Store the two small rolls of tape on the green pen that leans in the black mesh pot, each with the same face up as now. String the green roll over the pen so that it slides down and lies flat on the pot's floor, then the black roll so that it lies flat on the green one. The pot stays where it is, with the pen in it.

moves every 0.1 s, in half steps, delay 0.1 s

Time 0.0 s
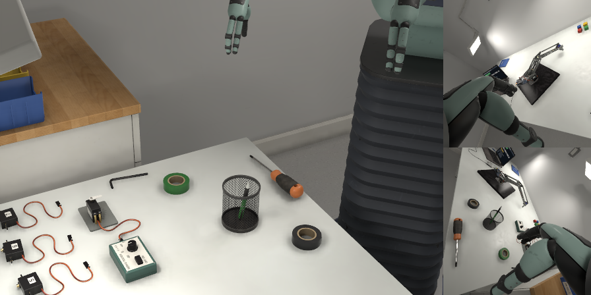C533 R516661607500600500471500404081t513490603i518589604m503590605e536560674 L580625515500600500529500596081t513510603i518411604m503411605e659602547

R504496502 L504496502
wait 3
Re493508507
R498504497t500505501i500495501m500495500
R489518488500502500500
R478534476500504500500t500503501i500499500m500499500 L501498502
R467550462500506500500t500501500i500499500m500498500
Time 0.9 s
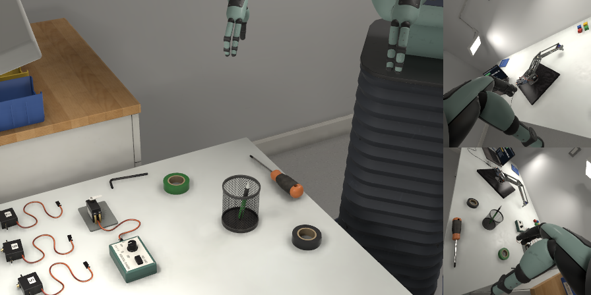C533 R514663606500600500470500404080t513493604i518585605m503586605e532563674 L581625515500600500529500596081t513510603i518411604m503411605e659602547

R460562452498506501500
R457568447500506503500
R457568447500506503500
R457566447497508502500
R450564452497510502500e442700559
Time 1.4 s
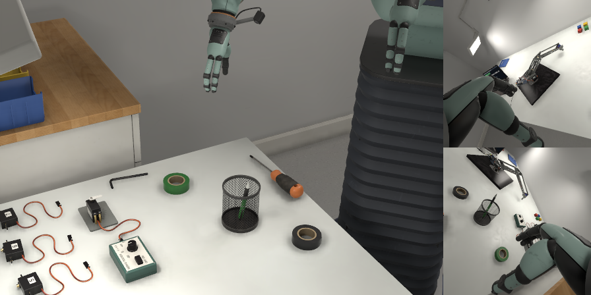C533 R503681593501600501466501406077t513494604i518584605m503584605e514582664 L580625514500600500529500596081t513510603i518411604m503411605e659602547

R448566459498510501500e464708549
R461572449498504501500e484674492
R460572445500506503500e497636465
R459570443500506503500
R460564445498506501500
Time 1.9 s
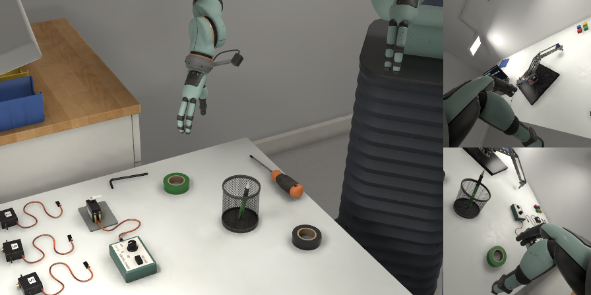C533 R490701579501600501459501409077t513494604i518584605m503584605e505628668 L580625515500600500529500596081t513510603i518411604m503411605e659602547

R465554456498506501500
R474538472498504504500
R484522485
R493508493500502503500
R500498497
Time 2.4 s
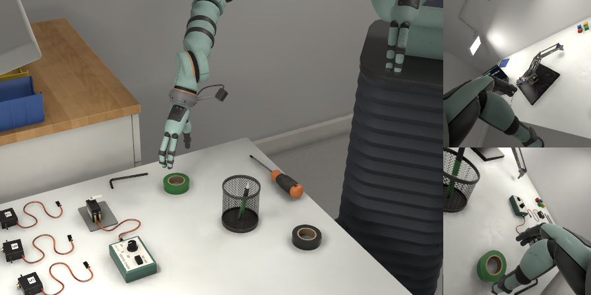C533 R481715569501600500455501411077t513494604i518584605m503584605e507644657 L580625515500600500529500596081t513510603i518411604m503411605e659602547

hold
hold
hold
hold
R502494503
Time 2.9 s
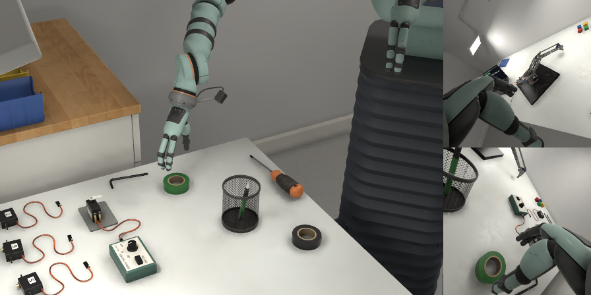C533 R481715568500600500455501411077t513494604i518584605m503584605e508644656 L580625515500600500529500596081t513510603i518411604m503411605e659602547

R502492503
hold
hold
R503500500
R503518500498500501500
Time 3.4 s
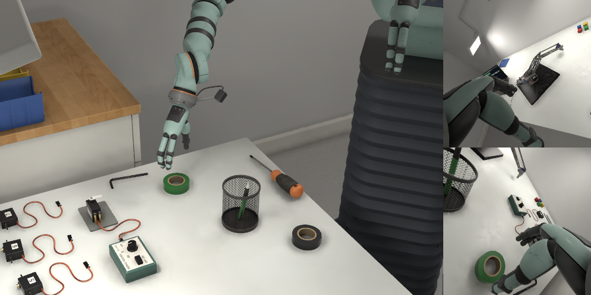C533 R481715568500600500455501411077t513494604i518584605m503584605e507644656 L580625515500600500529500596081t513510603i518411604m503411605e659602547

R503538500
R503552500
R502556499
R502550499
R503538500
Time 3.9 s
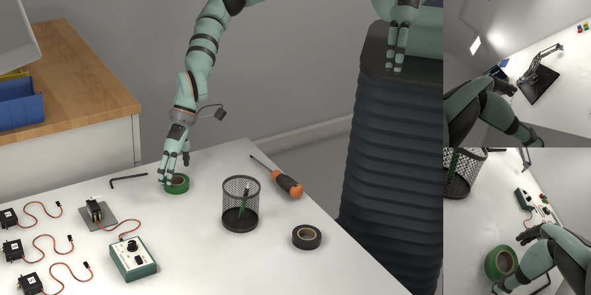C533 R481728568500600500455500411077t513494604i518584605m503584605e510651653 L580625515500600500529500596081t513510603i518411604m503411605e659602547

R504518502
hold
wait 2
R501494502t500504500i500497500m500497500
Rt500506500i500495500m500495500
Rt500506500i500495500m500495500
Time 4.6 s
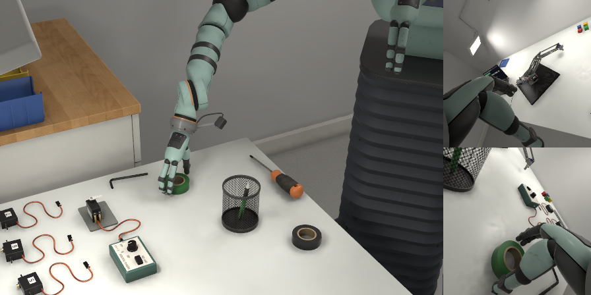C533 R481732568500600500455500411076t513495604i518583605m503584605e512655652 L580625515500600500529500596081t513510603i518411604m503411605e659602547

R503494500t500506500i500495500m500495500
Rt500506500i500495500m500495500
Rt500506500i500495500m500495500
Rt500506500i500495500m500495500
Rt500502500i500495500m500495500
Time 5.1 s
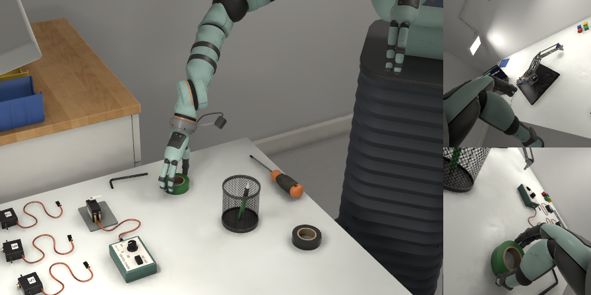C533 R481731568500600500455500411059t513504604i518575605m504576605e512655652 L580625515500600500529500596081t513510603i518411604m503411605e659602547

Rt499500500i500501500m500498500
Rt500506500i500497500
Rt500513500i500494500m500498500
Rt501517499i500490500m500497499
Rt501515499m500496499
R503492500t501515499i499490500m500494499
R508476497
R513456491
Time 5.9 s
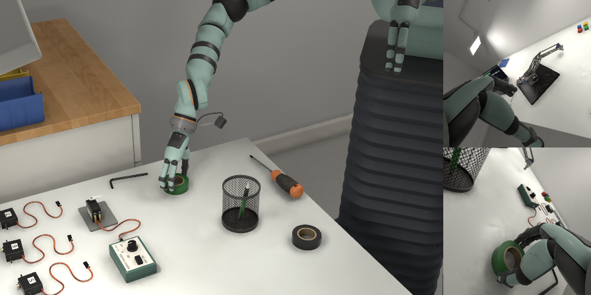C533 R481731568500600500455500411055t513507604i518573605m503574605e512654652 L580625515500600500529500596081t513510603i518411604m503411605e659602547

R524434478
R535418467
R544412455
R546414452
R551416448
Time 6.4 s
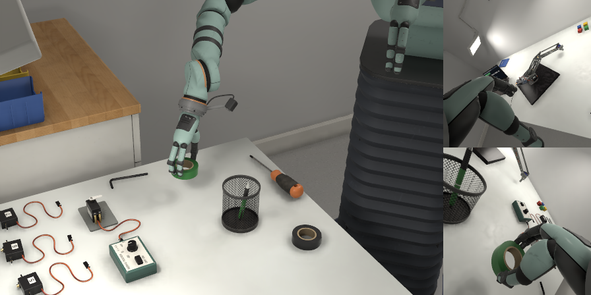C533 R488714560500600500455499411055t513507604i518573605m503574605e509648652 L580625515500600500529500596081t513510603i518411604m503411605e659602547

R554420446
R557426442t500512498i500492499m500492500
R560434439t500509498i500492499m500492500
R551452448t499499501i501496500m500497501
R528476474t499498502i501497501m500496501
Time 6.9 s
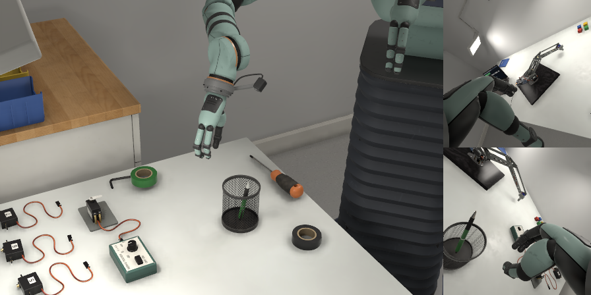C533 R503694545500600500455500411026t514524603i517560605m503565605e509645640 L580625515500600500529500596081t513510603i518411604m503411605e659602547

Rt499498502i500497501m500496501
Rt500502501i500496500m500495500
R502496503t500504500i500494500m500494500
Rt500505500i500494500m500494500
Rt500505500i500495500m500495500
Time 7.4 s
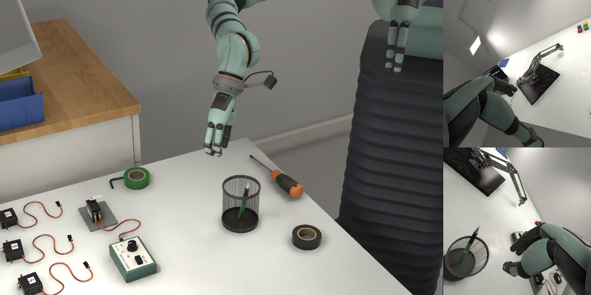C533 R506691541500600500455500411020t513524605i518555605m503559605e509645637 L580625515500600500529500596081t513510603i518411604m503411605e659602547

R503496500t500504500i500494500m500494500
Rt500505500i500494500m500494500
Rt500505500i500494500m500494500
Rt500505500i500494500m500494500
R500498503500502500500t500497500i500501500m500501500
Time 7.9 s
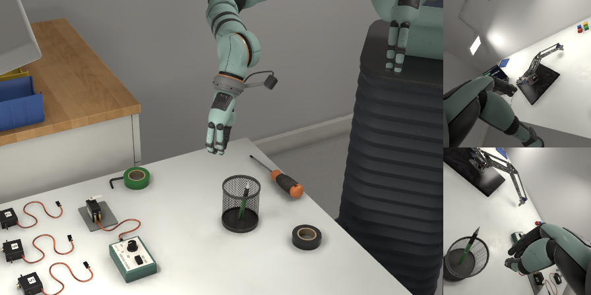C533 R506691541500600500455500411005t513531605i518546606m503550606e509645636 L580625514500600500529500596081t513510603i518411604m503411605e659602547

R487504512496510498500t500490500i500512500m500508500
R475512523490520497500t500484500i500517500m500515500
R464516531488528497500t500482500i500521500m500516500
R457518533488534497500t500481500i500520500m500518500
R456520535488534497500t500481499i500519499m500519499
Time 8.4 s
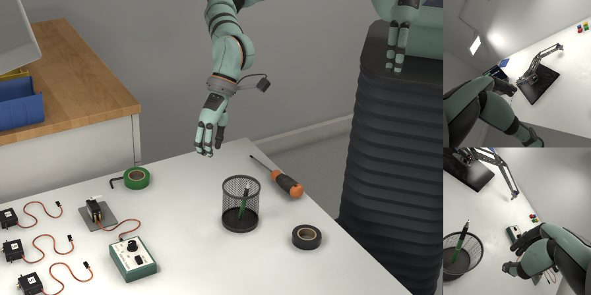C533 R501694545502600494443496418028t513519605i518559606m503560606e509646642 L580625514500600500529500596081t513510603i518411604m503411605e659602547

R457522533488534497500t500481499i500519499m500519499
R457522533486534495500t500483499m500517500
R456520535486534495500i500508500
R457520536488534497500i500505500m500505500
R457522536488534497500
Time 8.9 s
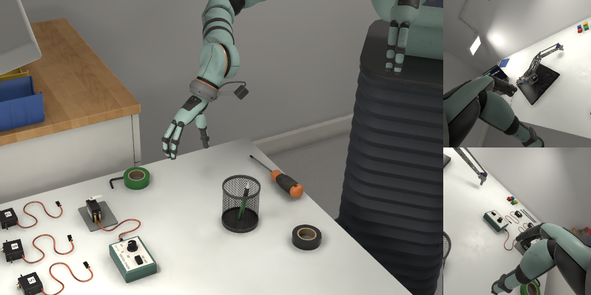C533 R488701554503598481419491442080t513492604i518585605m503586606e510650650 L580625515500600500529500596081t513510603i518411604m503411605e659602547

R457522536488534497500
R457520533488534497500
R457520533488534497500
R459522535488534497500
R459520535485534496500
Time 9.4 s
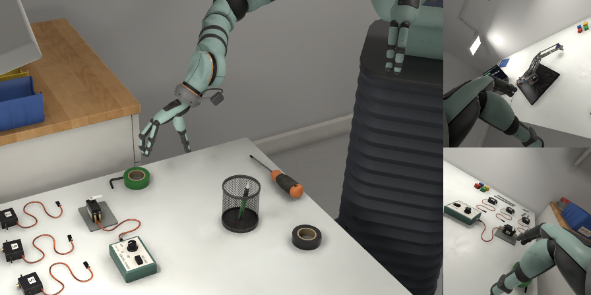C533 R475707562499595469405490472081t513491604i518585605m503587605e513656655 L580625515500600500529500596081t513510603i518411604m503411605e659602547

R457520533485534496500
R457522533488534497500e510516497
R460522534489532495500
R467516529490528497500
R474512522492522499500
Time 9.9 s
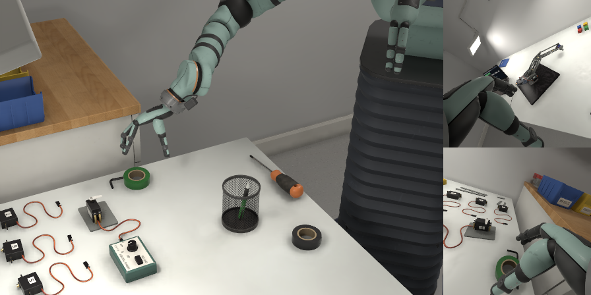C533 R462714571493591459400494504081t513491604i518585605m503587605e516661657 L580625515500600500529500596081t513510603i518411604m503411605e659602547

R487504512494512499500
hold
hold
R503496500501500502500
hold
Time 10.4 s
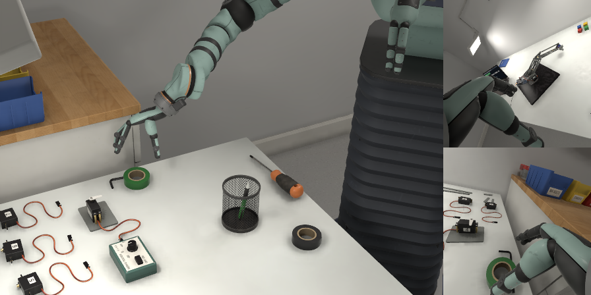C533 R458716574489589456401496515081t513491604i518585605m503587605e517662657 L580625515500600500529500596081t513510603i518411604m503411605e659602547

R503498500t500503501i500499500m500498500
R502510499t500506502i499500500m500499500
R500524497t500510502i500497500m500498500
R499536496t500501500i500503499m501500500
R498542494t500504501i500499500m500498500
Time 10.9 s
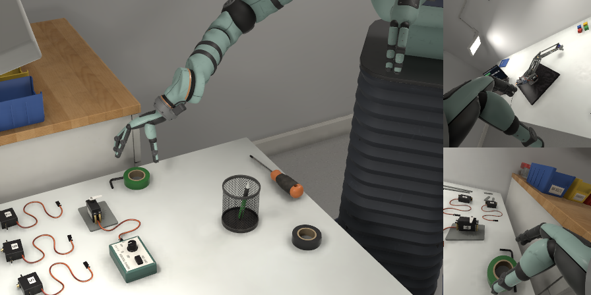C533 R458720573489589456401495515076t513496605i517583606m503586605e518664655 L580625515500600500529500596081t513510603i518411604m503411605e659602547

R499540496t500496499i500502499
R502532499
R503524500
R503518500
R503508500
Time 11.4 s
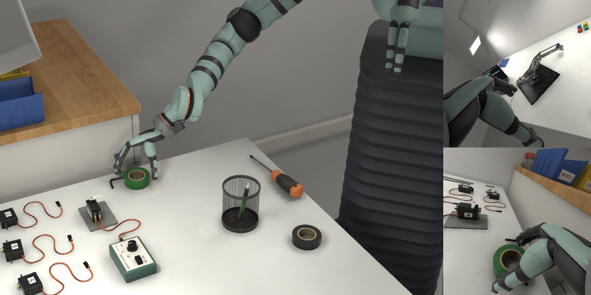C533 R457730572489589456401495515077t513495605i518584605m503584605e521667649 L580625515500600500529500596081t513510603i518411604m503411605e659602547

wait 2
Rt500503500i500496500m500497500
Rt500505500i500494500m500495500
Ri500494500
Rt500504500i500494500m500495500
Rt500504500i500494500m500495500
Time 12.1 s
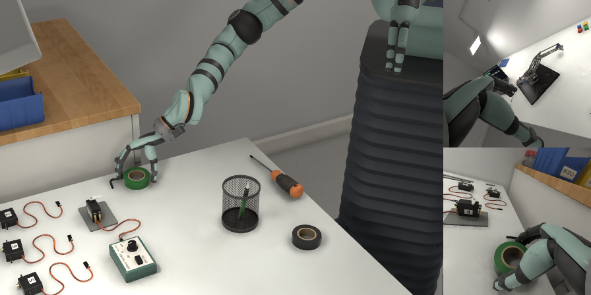C533 R457732572489589456401495515068t513499605i517578605m503580605e522668648 L580625515500600500529500596081t513510603i518411604m503411605e659602547

Rt500504500i500494500m500495500
Rt500504500i500494500m500495500
Rt500504500i500494500m500495500
Rt500499500i500499500m500495500
Rm500495500
Rt500502500i500499500m500500499
Rt500509500i500495500m500500499
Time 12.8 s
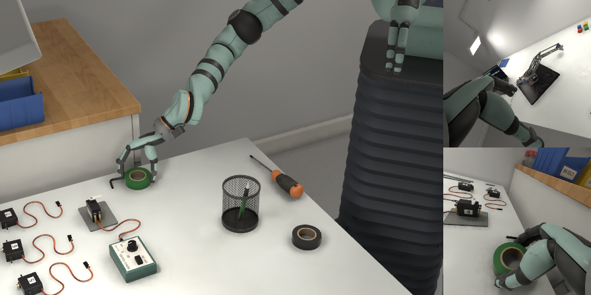C533 R457732572489589456401495515058t513501605i518572605m503571605e522668648 L580625515500600500529500596081t513510603i518411604m503411605e659602547

Rt500515500i500492500m500498500
Rt500516500i500490500m500496500
R503494500m500495500
R501478502i500489499m500494499
R502460503e488486514
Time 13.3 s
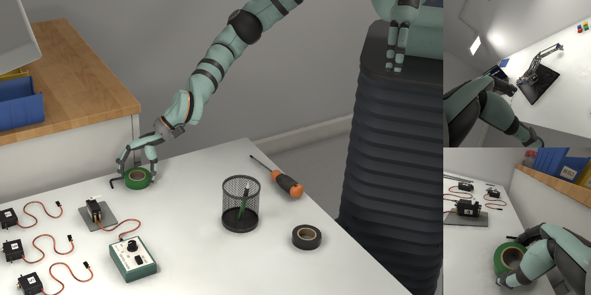C533 R457732572489589456401495515055t513504605i518572605m503572605e522668648 L580625515500600500529500596081t513510603i518411604m503411605e659602547

R508454504501500502500e486484518
R512456506506498501500
R517466507518494501500
R525480507528490502500
R530488508533486501500
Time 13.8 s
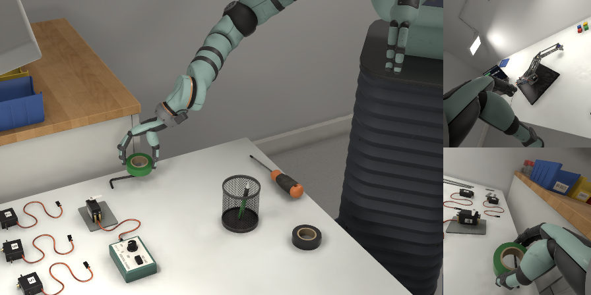C533 R459722573489592462401493513055t512503605i518571605m503571605e518664653 L580625515500600500529500596081t513510603i518411604m503411605e659602547

R533490511536486501500t502515500
R533492511537486503500
R533492511534486503500
R534492513534486503500
R534494513536486501500
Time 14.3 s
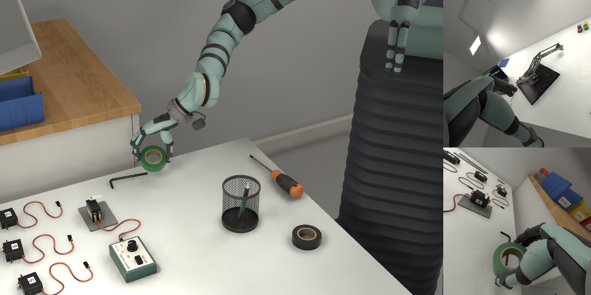C533 R467721577489599492401489497055t513503605i518570605m503571605e518663652 L580625515500600500529500596081t513510603i518411604m503411605e659602547

R533494511536488501500
R533494511534488503500e500500480
R534494513534486503500
R534494513536486501500
R534494510536488501500
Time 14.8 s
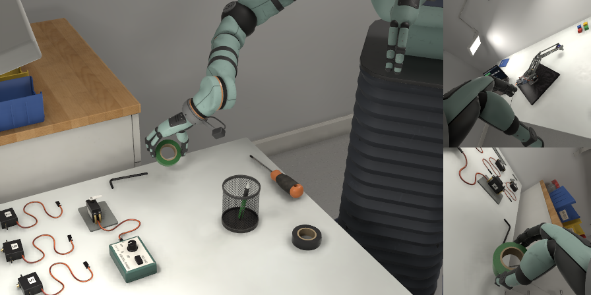C533 R476720581486596523402490480055t514503605i518570605m503571605e518663648 L580625514500600500529500596081t513510603i518411604m503411605e659602547

R535496511534488503500
R534496513534486503500
R534496513536486501500
R534494513536488501500
R534496513534488503500
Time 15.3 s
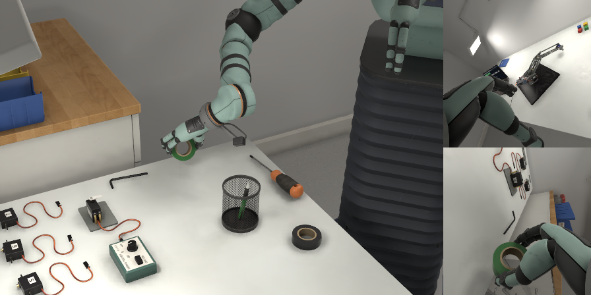C533 R484720585479584551406497465055t514503605i518570605m503571605e521667644 L580625515500600500529500596081t513510603i518411604m503411605e659602547

R534498513535486504500
R533500511534486503500t500516499m500496500e513510481
R527510510531488502500e512508479
R520520508528490502500
R512526503524492502500
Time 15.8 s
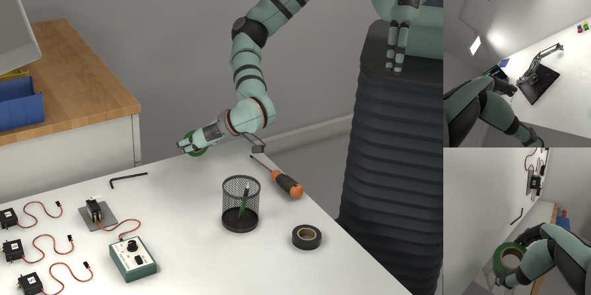C533 R492720589469563571411508455055t513503605i518571605m503571605e525670640 L580625515500600500529500596081t513510603i518411604m503411605e659602547

R506528501517494503500
R503516500507496500500
hold
R504496502500500500500
hold
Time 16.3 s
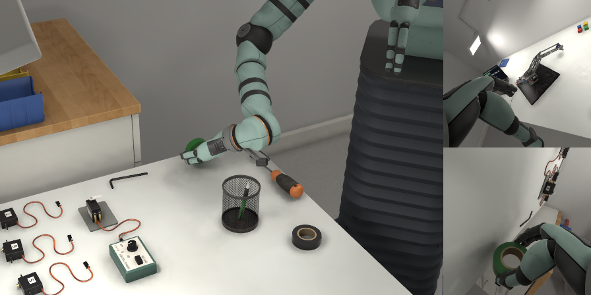C533 R493726589465553577413513452055t513504605i518571605m503571605e527671636 L580625514500600500529500596081t513510603i518411604m503411605e659602547

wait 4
R503496500
hold
hold
R503504500
R503510500501500502500
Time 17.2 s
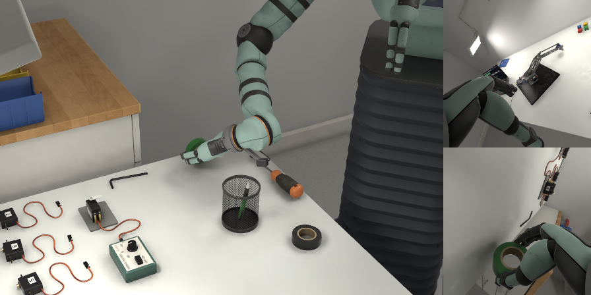C533 R493726589465553577413513452055t513504605i518571605m503571605e527672636 L580625515500600500529500596081t513510603i518411604m503411605e659602547

R501510502
R501508502503500500500
R502504503
hold
hold
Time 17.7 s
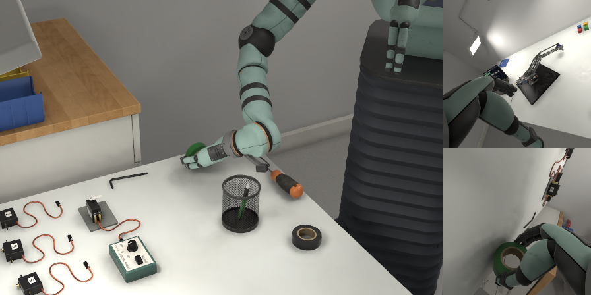C533 R493729589465551578413514452055t513504605i518571605m503571605e529672634 L580625515500600500529500596081t513510603i518411604m503411605e659602547

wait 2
Rt500511500i499492500m500497500
Rt500504500i500497500m500499500
Rt500499500i500501500m500501500
Rt500499500i500501500m500501500
R503496500t500498500i500502500m500502500
Rt500498500i500502500m500503500
Rt500495500i500507500m500507500
Rt500490499i500512500m500512500
Rt500492500i500509501
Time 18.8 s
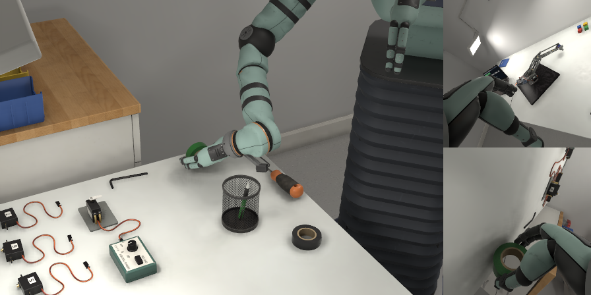C533 R493729589465551578413514452063t512499604i518575605m503576605e529672634 L580625515500600500529500596081t513510603i518411604m503411605e659602547

Rt500496500i500507500
hold
hold
R501496502498500501500m500501500
R501496502493500497500
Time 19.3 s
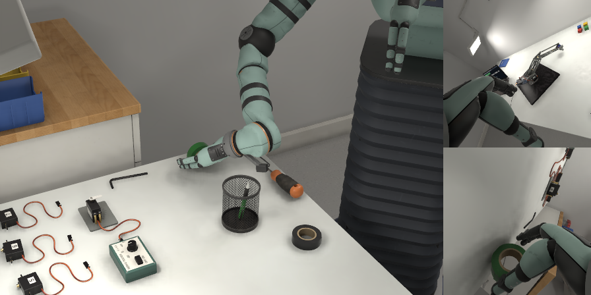C533 R493729589465551578413513452081t512492604i518586605m503585605e529672634 L580625515500600500529500596081t513510603i518411604m503411605e659602547

R502494503487500492500
R501492504480502490500
R501492504473502487500
R501492504469502485500
R499490506469502485500e473478537
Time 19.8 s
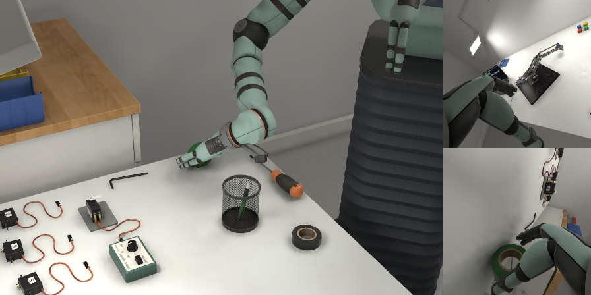C533 R493729589471567568414513450081t512492604i518586605m503586605e525670640 L580625515500600500529500596081t513510603i518411604m503411605e659602547

R499490506468504483500
R499492506467504482500
R499492506468502483500
R499492506467502485500
R500494507467504485500
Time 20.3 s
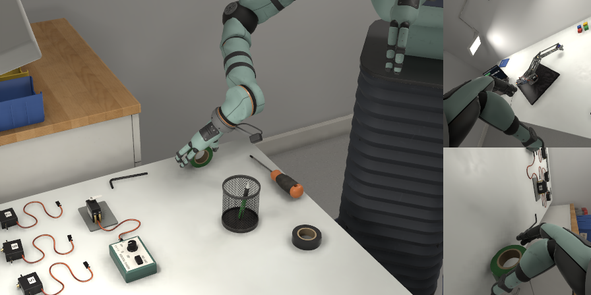C533 R493729590484588545415511449081t512492604i518586605m503586605e519665652 L580625515500600500529500596081t513510603i518411604m503411605e659602547

R499494508468504483500
R497494507467502482500
R497494507467502482500
R499494508467502485500
R500494507467502485500
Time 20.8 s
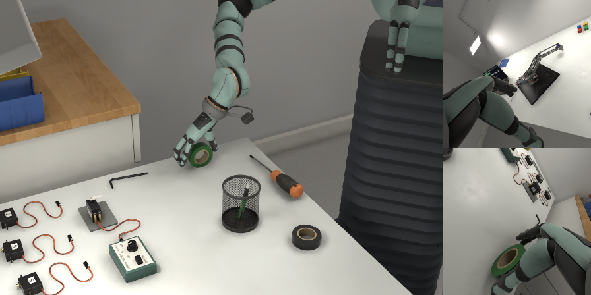C533 R493728590501599515415509448081t512492604i518586605m503586605e516659665 L580625515500600500529500596081t513510603i518411604m503411605e659602547

R499496508468502483500
R499496508467504482500
R499496508465504483500
R499498508467502485500
R500498507467502485500
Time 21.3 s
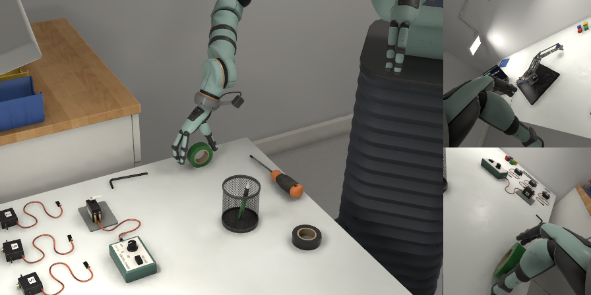C533 R493728591517597484415506448081t512492604i518586605m503586605e517655677 L580625515500600500529500596081t513510603i518411604m503411605e659602547

R499498506465502483500
R499498508467502482500
R500498507468504483500
R501500504467504485500
R499500506465502483500
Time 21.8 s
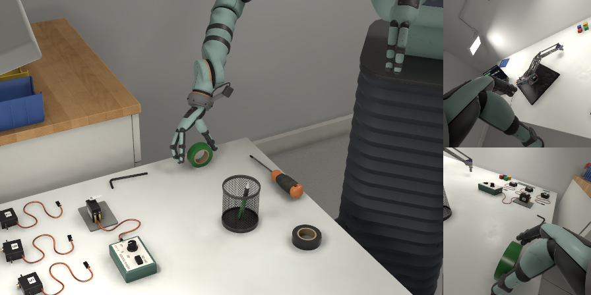C533 R492728591531584456414505449081t512492604i518586605m503586605e519654684 L580625515500600500529500596081t513510603i518411604m503411605e659602547

R500500507465502483500
R500500507467504485500
R500500507468504483500
R501498504468502483500e495508479
R501500504465502483500
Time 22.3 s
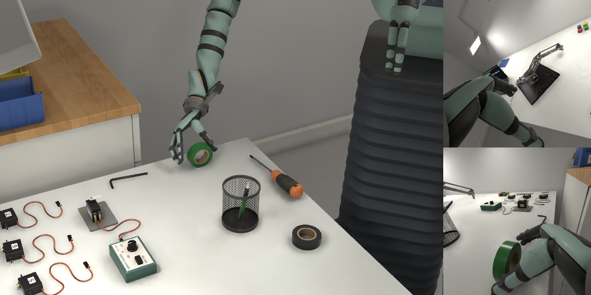C533 R492728592541560432414502450081t512492604i518586605m503586605e516651682 L580625515500600500529500596081t513510603i518411604m503411605e659602547

R502500503465502483500
R501500504468502483500
R502502506468504483500
R502502503468504483500
R501502502472502486500
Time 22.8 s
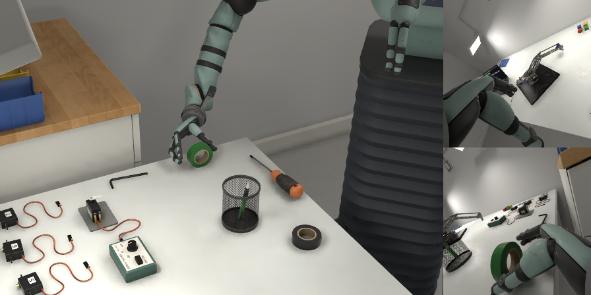C533 R492729593547529417413501451081t512492604i518586605m503586605e519659676 L580625515500600500529500596081t513510603i518411604m503411605e659602547

R501500502477502489500
R504498502484502492500
R504498502492502496500
hold
hold
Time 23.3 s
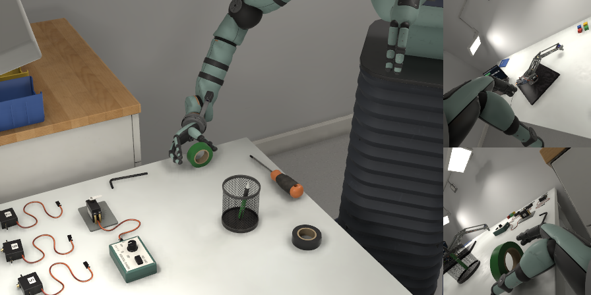C533 R492729593548512413412501452081t512492604i518586605m503586605e523667671 L580625515500600500529500596081t513510603i518411604m503411605e659602547

Rt500504500i500498500m500498500
R502496499t500506500i500496500m500496500
Ri500496500m500496500
Rt500505500i500496500m500495500
Rt500506500i500495500m500495500
Rt500506500m500495500
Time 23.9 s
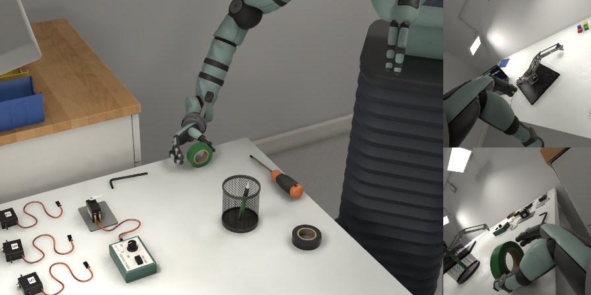C533 R492729592547512413412501452071t513498604i518581605m503582605e523667670 L580625515500600500529500596081t513510603i518411604m503411605e659602547

Rt500506500i500496500m500495500
Rt500506500i500496500m500495500
Rt500506500i500496500m500495500
Rt500501500i500496500m500499500
Rt500503500i500499500
Rt500509500i500496500m500498499
Rt501515499i500493500m500496499
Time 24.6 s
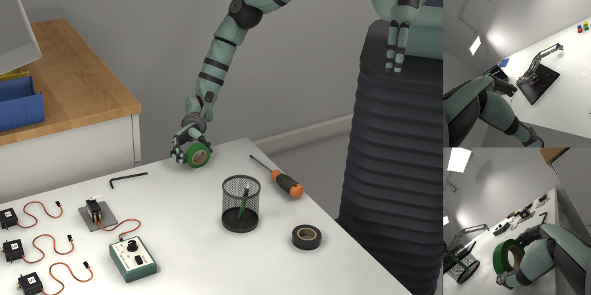C533 R492729593547512413412501452057t513506604i518575605m503575605e523667670 L580625515500600500529500596081t513510603i518411604m503411605e659602547

Rt501515499i500492500m500495499
R503492500t501515499i500490500m500494500
R503476500498500501500
R503460500
R505452496504498505500
R507450490509498509500
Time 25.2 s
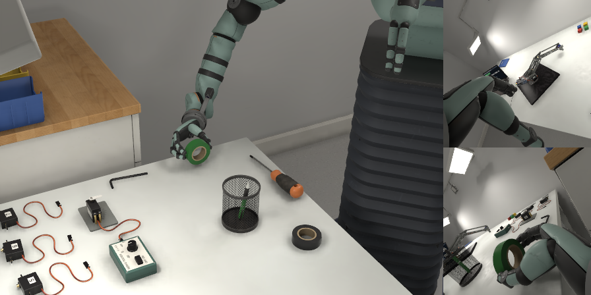C533 R492725592547512413412500452055t513507604i518574605m503575605e521664674 L580625515500600500529500596081t513510603i518411604m503411605e659602547

R510454480517496513500
R513458473523492518500
R515460469526490523500
R515462467525492524500
R517462468525492524500
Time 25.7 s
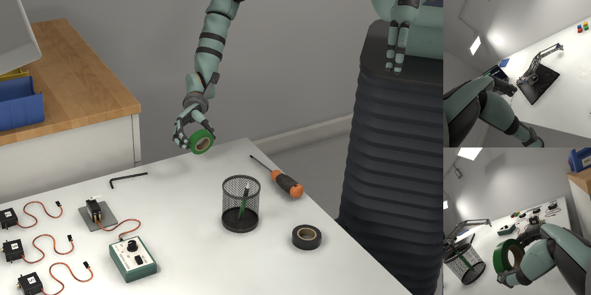C533 R494714586548534419415496448055t513507604i518574605m503575605e516651680 L580625515500600500529500596081t513510603i518411604m503411605e659602547

R518462467526492523500
R518462467526492523500
R518462467526492523500
R518464467526492523500
R518464467526492523500
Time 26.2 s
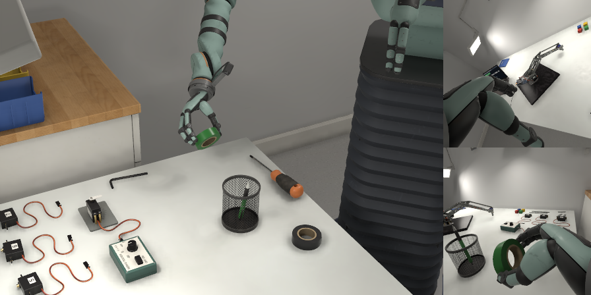C533 R498706577543563435420492440055t513507604i518574605m503575605e515647682 L580625515500600500529500596081t513510603i518411604m503411605e659602547

R518464467526492523500
R517464465526492523500
R517466465526492523500
R519470464526492523500
R519474464526492523500
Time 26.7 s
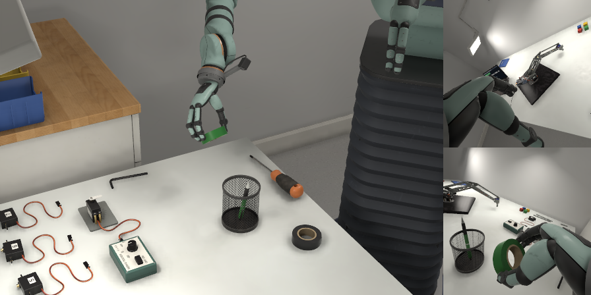C533 R502698568530585456427491432055t513507604i518574605m503575605e512648676 L580625515500600500529500596081t513510603i518411604m503411605e659602547

R520474463526492523500
R524476455524494520500
R528478443520494518500
R534484431520494518500
R537492421521494519500
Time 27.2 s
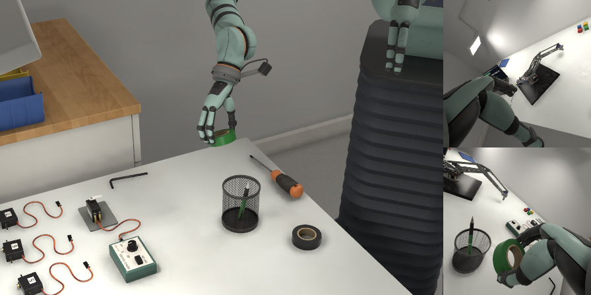C533 R507693556515597479433494426055t513507604i518574605m503575605e509647657 L580625515500600500529500596081t513510603i518411604m503411605e659602547

R539494417521494519500
R538496420520494518500
R538498423520494518500
R538498426519494519500
R531496440513496515500
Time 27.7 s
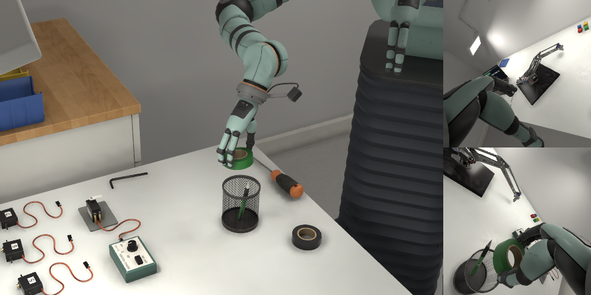C533 R516693535498600499438498421055t513507604i518574605m503575605e515652627 L580625514500600500529500596081t513510603i518411604m503411605e659602547

R521496460510496510500
R511496482
hold
hold
hold
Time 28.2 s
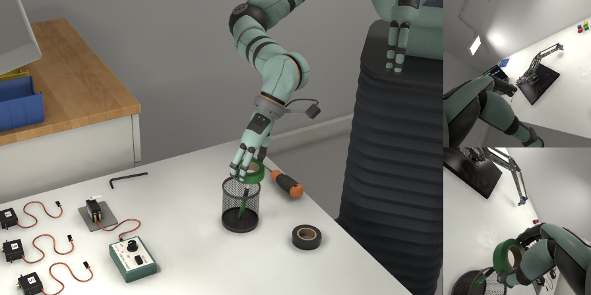C533 R521693525490599507441500419055t513507604i518574605m503575605e522652614 L580625514500600500529500596081t513510603i518411604m503411605e659602547

hold
hold
R504516505500500503500
R504536509498500504500
R502542516498500504500
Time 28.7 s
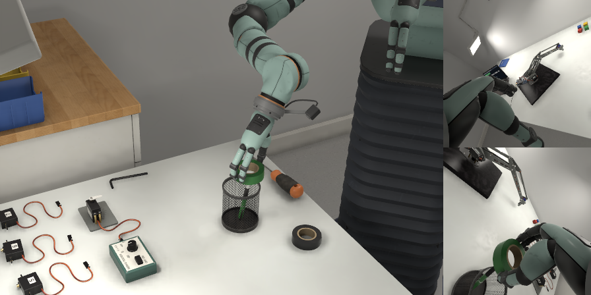C533 R521695525490599507441499419055t513507604i518574605m503575605e522652615 L580625514500600500529500596081t513510603i518411604m503411605e659602547

R500540524
R497532534498500501500
R494520539
R493512537
R495508531
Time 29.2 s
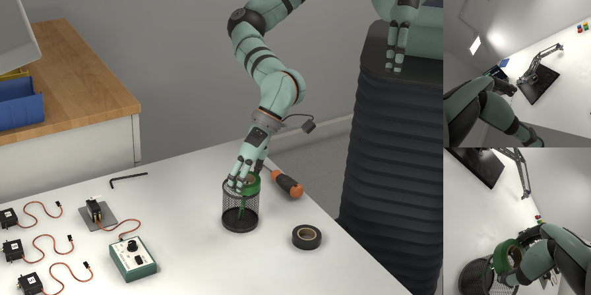C533 R520705532488599505441497419055t513507604i518574605m503575605e521657622 L580625515500600500529500596081t513510603i518411604m503411605e659602547

R499510518
R501512509
R502506503
hold
hold
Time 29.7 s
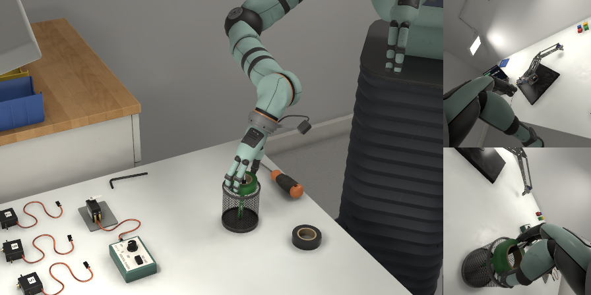C533 R519709537488599506441497420055t513507604i518574605m503575605e520658626 L580625515500600500529500596081t513510603i518411604m503411605e659602547

hold
R501498502t500508500i500495500m500497500
R501500502t500501500i500499500m500499500
Rt500499500i500501500m500501500
Rt500499500i500502500m500502500
Rt500498500i500503500m500503500
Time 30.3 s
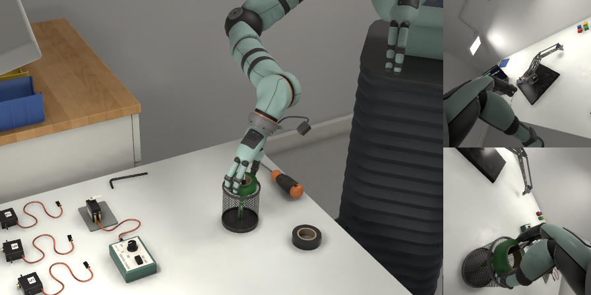C533 R518709537488599506441497420058t513505604i518575605m503576605e520658626 L580625515500600500529500596081t513510603i518411604m503411605e659602547

R504490502t500498500i500503500m500503500
R504474502t500490500i500508500m500508500
R503456500t500490500
R504436499m500505500e487474492
R512424496i500501500
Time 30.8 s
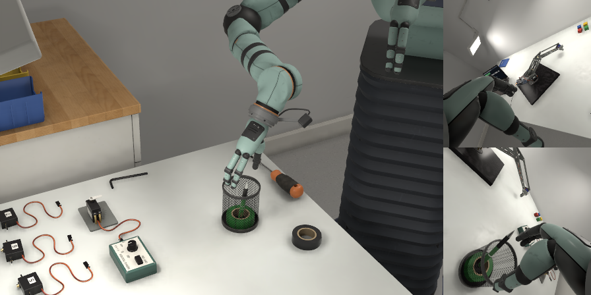C533 R519703537488599506441497420076t512496604i518584605m503584605e519657626 L580625515500600500529500596081t513510603i518411604m503411605e659602547

R543442484500496497500
R574466469498492494500
R591492461497490492500
R591514461497490492500
R585536463497490492500
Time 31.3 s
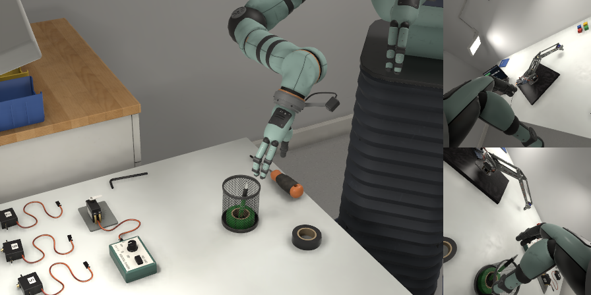C533 R535694530492600503445499416078t513494604i518585605m503584605e522655618 L580625515500600500529500596081t513510603i518411604m503411605e659602547

R574554469497490492500
R560566477497490492500
R545570484497490492500e528520487
R530558490496492495500
R518538494498496497500
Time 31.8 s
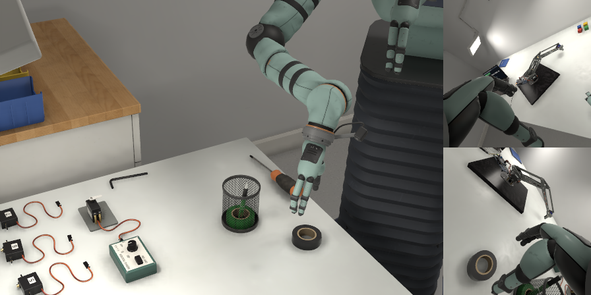C533 R551711522498600501453500412078t513494604i518585605m503584605e532662611 L580625515500600500529500596081t513510603i518411604m503411605e659602547

R509518499
hold
hold
hold
R501518502497500500500
R500542500
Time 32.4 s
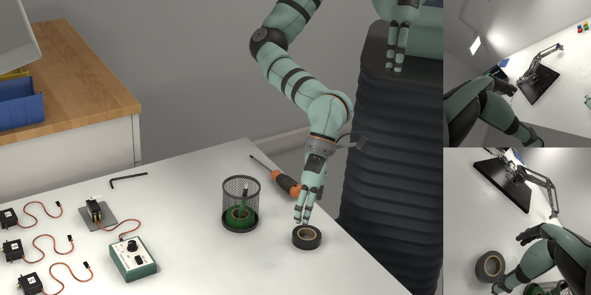C533 R553715521500600501454500411078t513494604i518585605m503584605e534664611 L580625515500600500529500596081t513510603i518411604m503411605e659602547

R500556500
R500558500499498498500
R501550502
R501538502
R502518503
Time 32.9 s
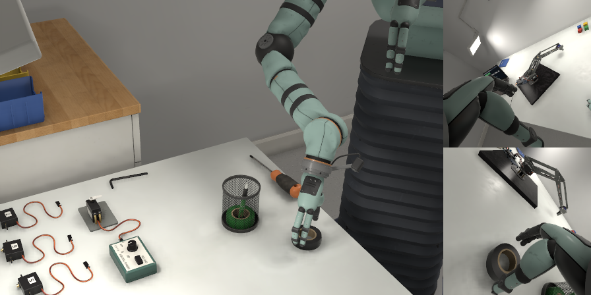C533 R552729521501600500455500411078t513494604i518585605m503584605e538668611 L580625514500600500529500596081t513510603i518411604m503411605e659602547

R502502503
hold
R501496502
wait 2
Rt500506500i500495500m500496500
hold
Rm500496500
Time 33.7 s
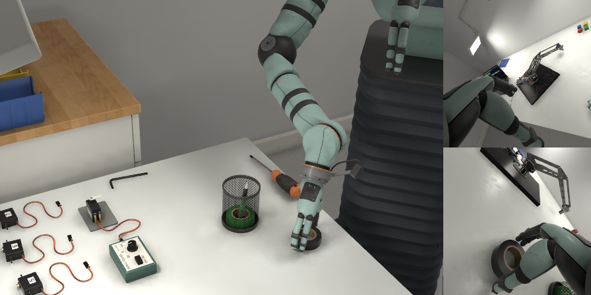C533 R552732521501600499455500411073t513497605i518582606m503583605e539669611 L580625515500600500529500596081t513510603i518411604m503411605e659602548

Rt500504500i500496500m500495500
Rt500505500i500495500m500495500
Rt500505500m500495500
Rt500505500i500496500m500495500
Rt500505500i500495500m500495500
Rt500499500i500501500m500495500
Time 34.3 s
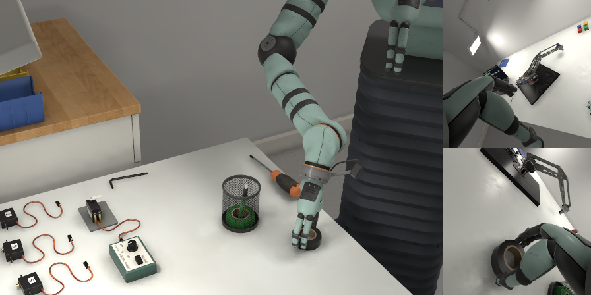C533 R552732521501600499455500411058t513504604i518575605m503575605e539669611 L580625515500600500529500596081t513510603i518411604m503411605e659602548

Rt500502500i500499500m500499500
Rt500508500i500496500m500499499
Rt501515500i500492500m500498499
R498488501t501516499i500491500m500496499
R494470502i500490500m500494500
R488446504e474480502
R481424504t500514499i499490500e465472503
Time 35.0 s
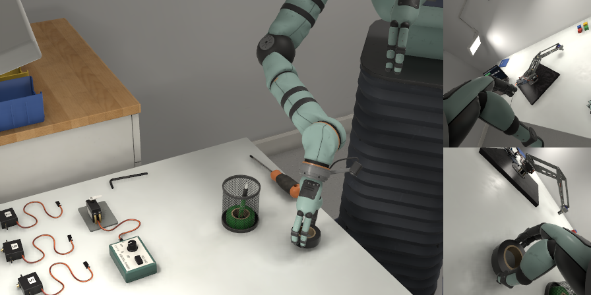C533 R552730521501600499455500411055t513506605i518574605m503574605e538668612 L580625514500600500529500596081t513510603i518411604m503411605e659602548

R475410506501500502500e464468504
R472404506e465466503
R469402505e464462501
R465404506e464460501
R456408507e466458505
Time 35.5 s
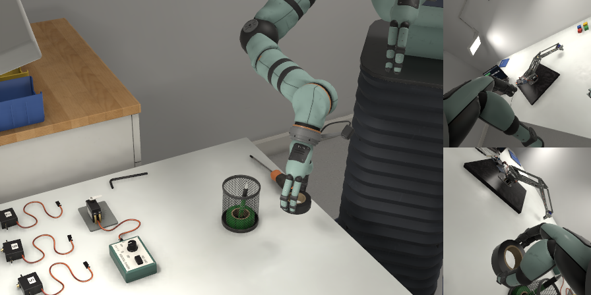C533 R544707522500600499455499411055t513506604i518574605m503573605e527659614 L580625515500600500529500596081t513510603i518411604m503411605e659602547

R444416508e467456509
R434442511
R425478512501502502500
R434504511
R456514507
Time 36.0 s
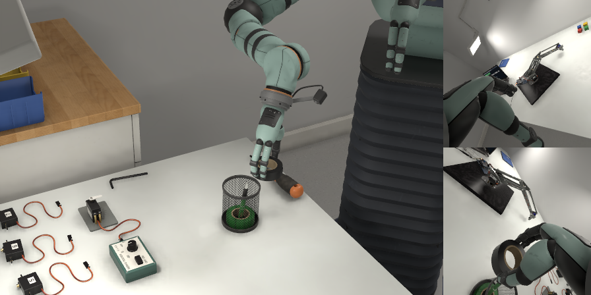C533 R527690525500600500454500411055t513506604i518574605m503573605e518650618 L580625515500600500529500596081t513510603i518411604m503411605e659602547

R478514504
R492504503
hold
hold
hold
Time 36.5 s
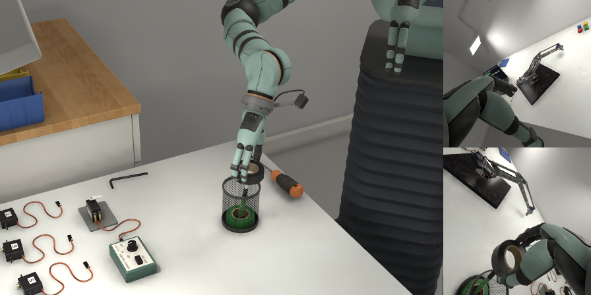C533 R520693525500600500454500411055t513506604i518574605m503573605e517650620 L580625514500600500529500596081t513510603i518411604m503411605e659602547

R502514503
R499530506
R498538511
R499538518
R497528527
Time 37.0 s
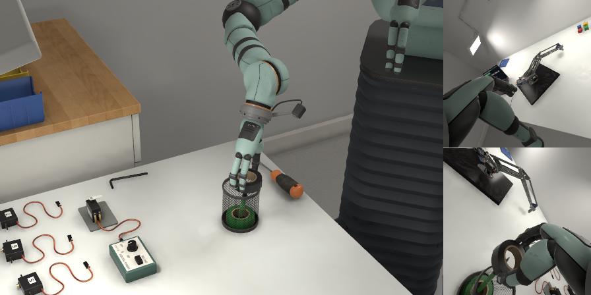C533 R520701527500600500454500411055t513506604i518574605m503573605e518652621 L580625514500600500529500596081t513510603i518411604m503411605e659602547

R499520536
R499512536
R499506533
R499506526
R499508518
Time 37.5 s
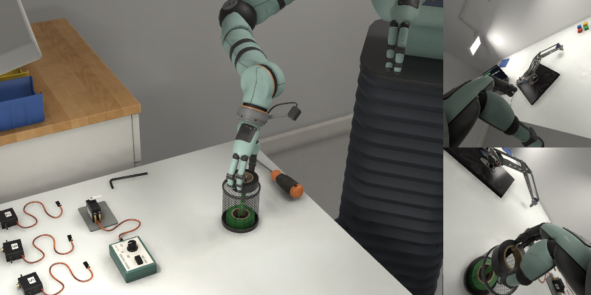C533 R519706535499600500454500411055t513506604i518574605m503573605e516654629 L580625515500600500529500596081t513510603i518411604m503411605e659602547

R501510509
R502512503
R503506500
hold
hold
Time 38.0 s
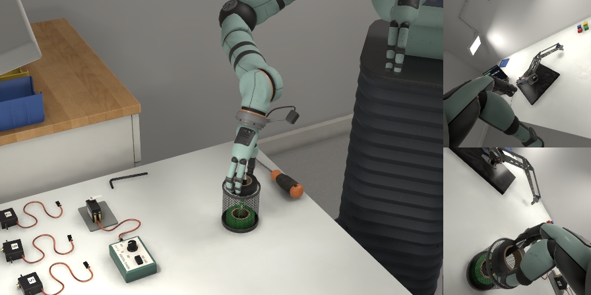C533 R518709537500600500454500411055t513506604i518574605m503573605e516656631 L580625514500600500529500596081t513510603i518411604m503411605e659602547

R502500503t500511500i500493500m500496500
R501502502t500504500i500498500m500499500
Rt500499500i500501500m500501500
Rt500499500i500502500
R504494502t500498500i500502500m500502500
R504490502t500498500i500503500m500503500
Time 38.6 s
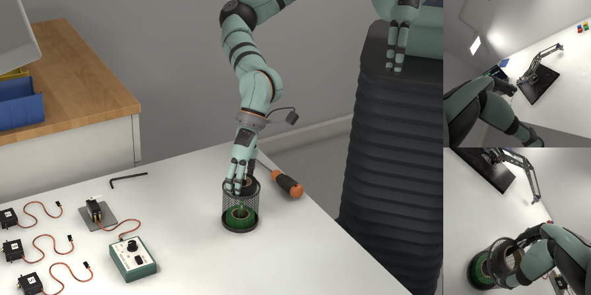C533 R518710537500600500454500411058t513504604i518575605m503574606e516656631 L580625515500600500529500596081t513510603i518411604m503411605e659602547

R501476502t500494500i500505500m500506500
R501460502t500491500i500508500m500509500
R503440500
R505424504
R511420515
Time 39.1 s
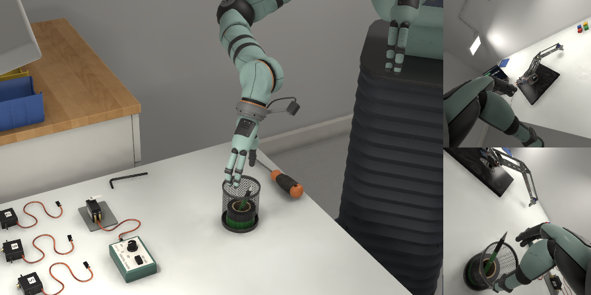C533 R518702537499600500454500411075t512495605i518584605m503583606e514653631 L580625515500600500529500596081t513510603i518411604m503411605e659602547

R517426530e476460515
R526438546
R533450555
R530464548
R521478532
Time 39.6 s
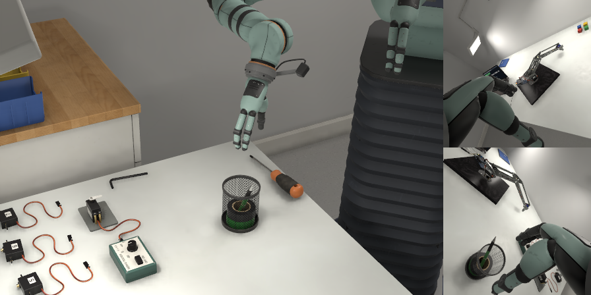C533 R523684546499600499454499411078t512494604i518584605m503585606e508643637 L580625515500600500529500596081t513510603i518411604m503411605e659602547

R512488516
R504494505
hold
hold
hold
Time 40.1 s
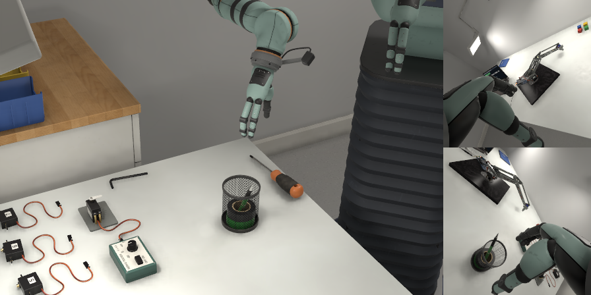C533 R525681550499600500454500411078t512494604i518584605m503585606e507641640 L580625514500600500529500596081t513510603i518411604m503411605e659602547

hold
hold
hold
hold
hold
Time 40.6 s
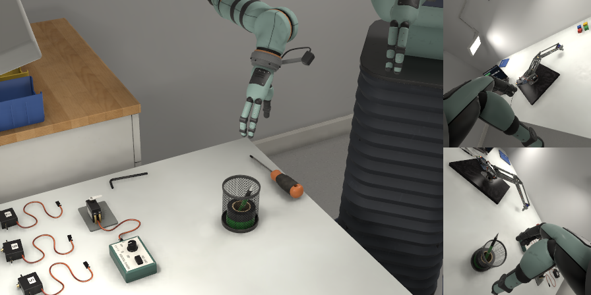C533 R525681550500600500454500411078t512494604i518584605m503585606e507641640 L580625515500600500529500596081t513510603i518411604m503411605e659602547

hold
hold
hold
hold
hold
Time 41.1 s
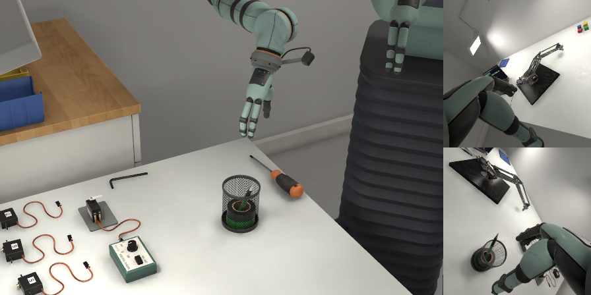C533 R525681550500600500454500411078t512494604i518584605m503585606e507641640 L580625515500600500529500596081t513510603i518411604m503411605e659602547

done
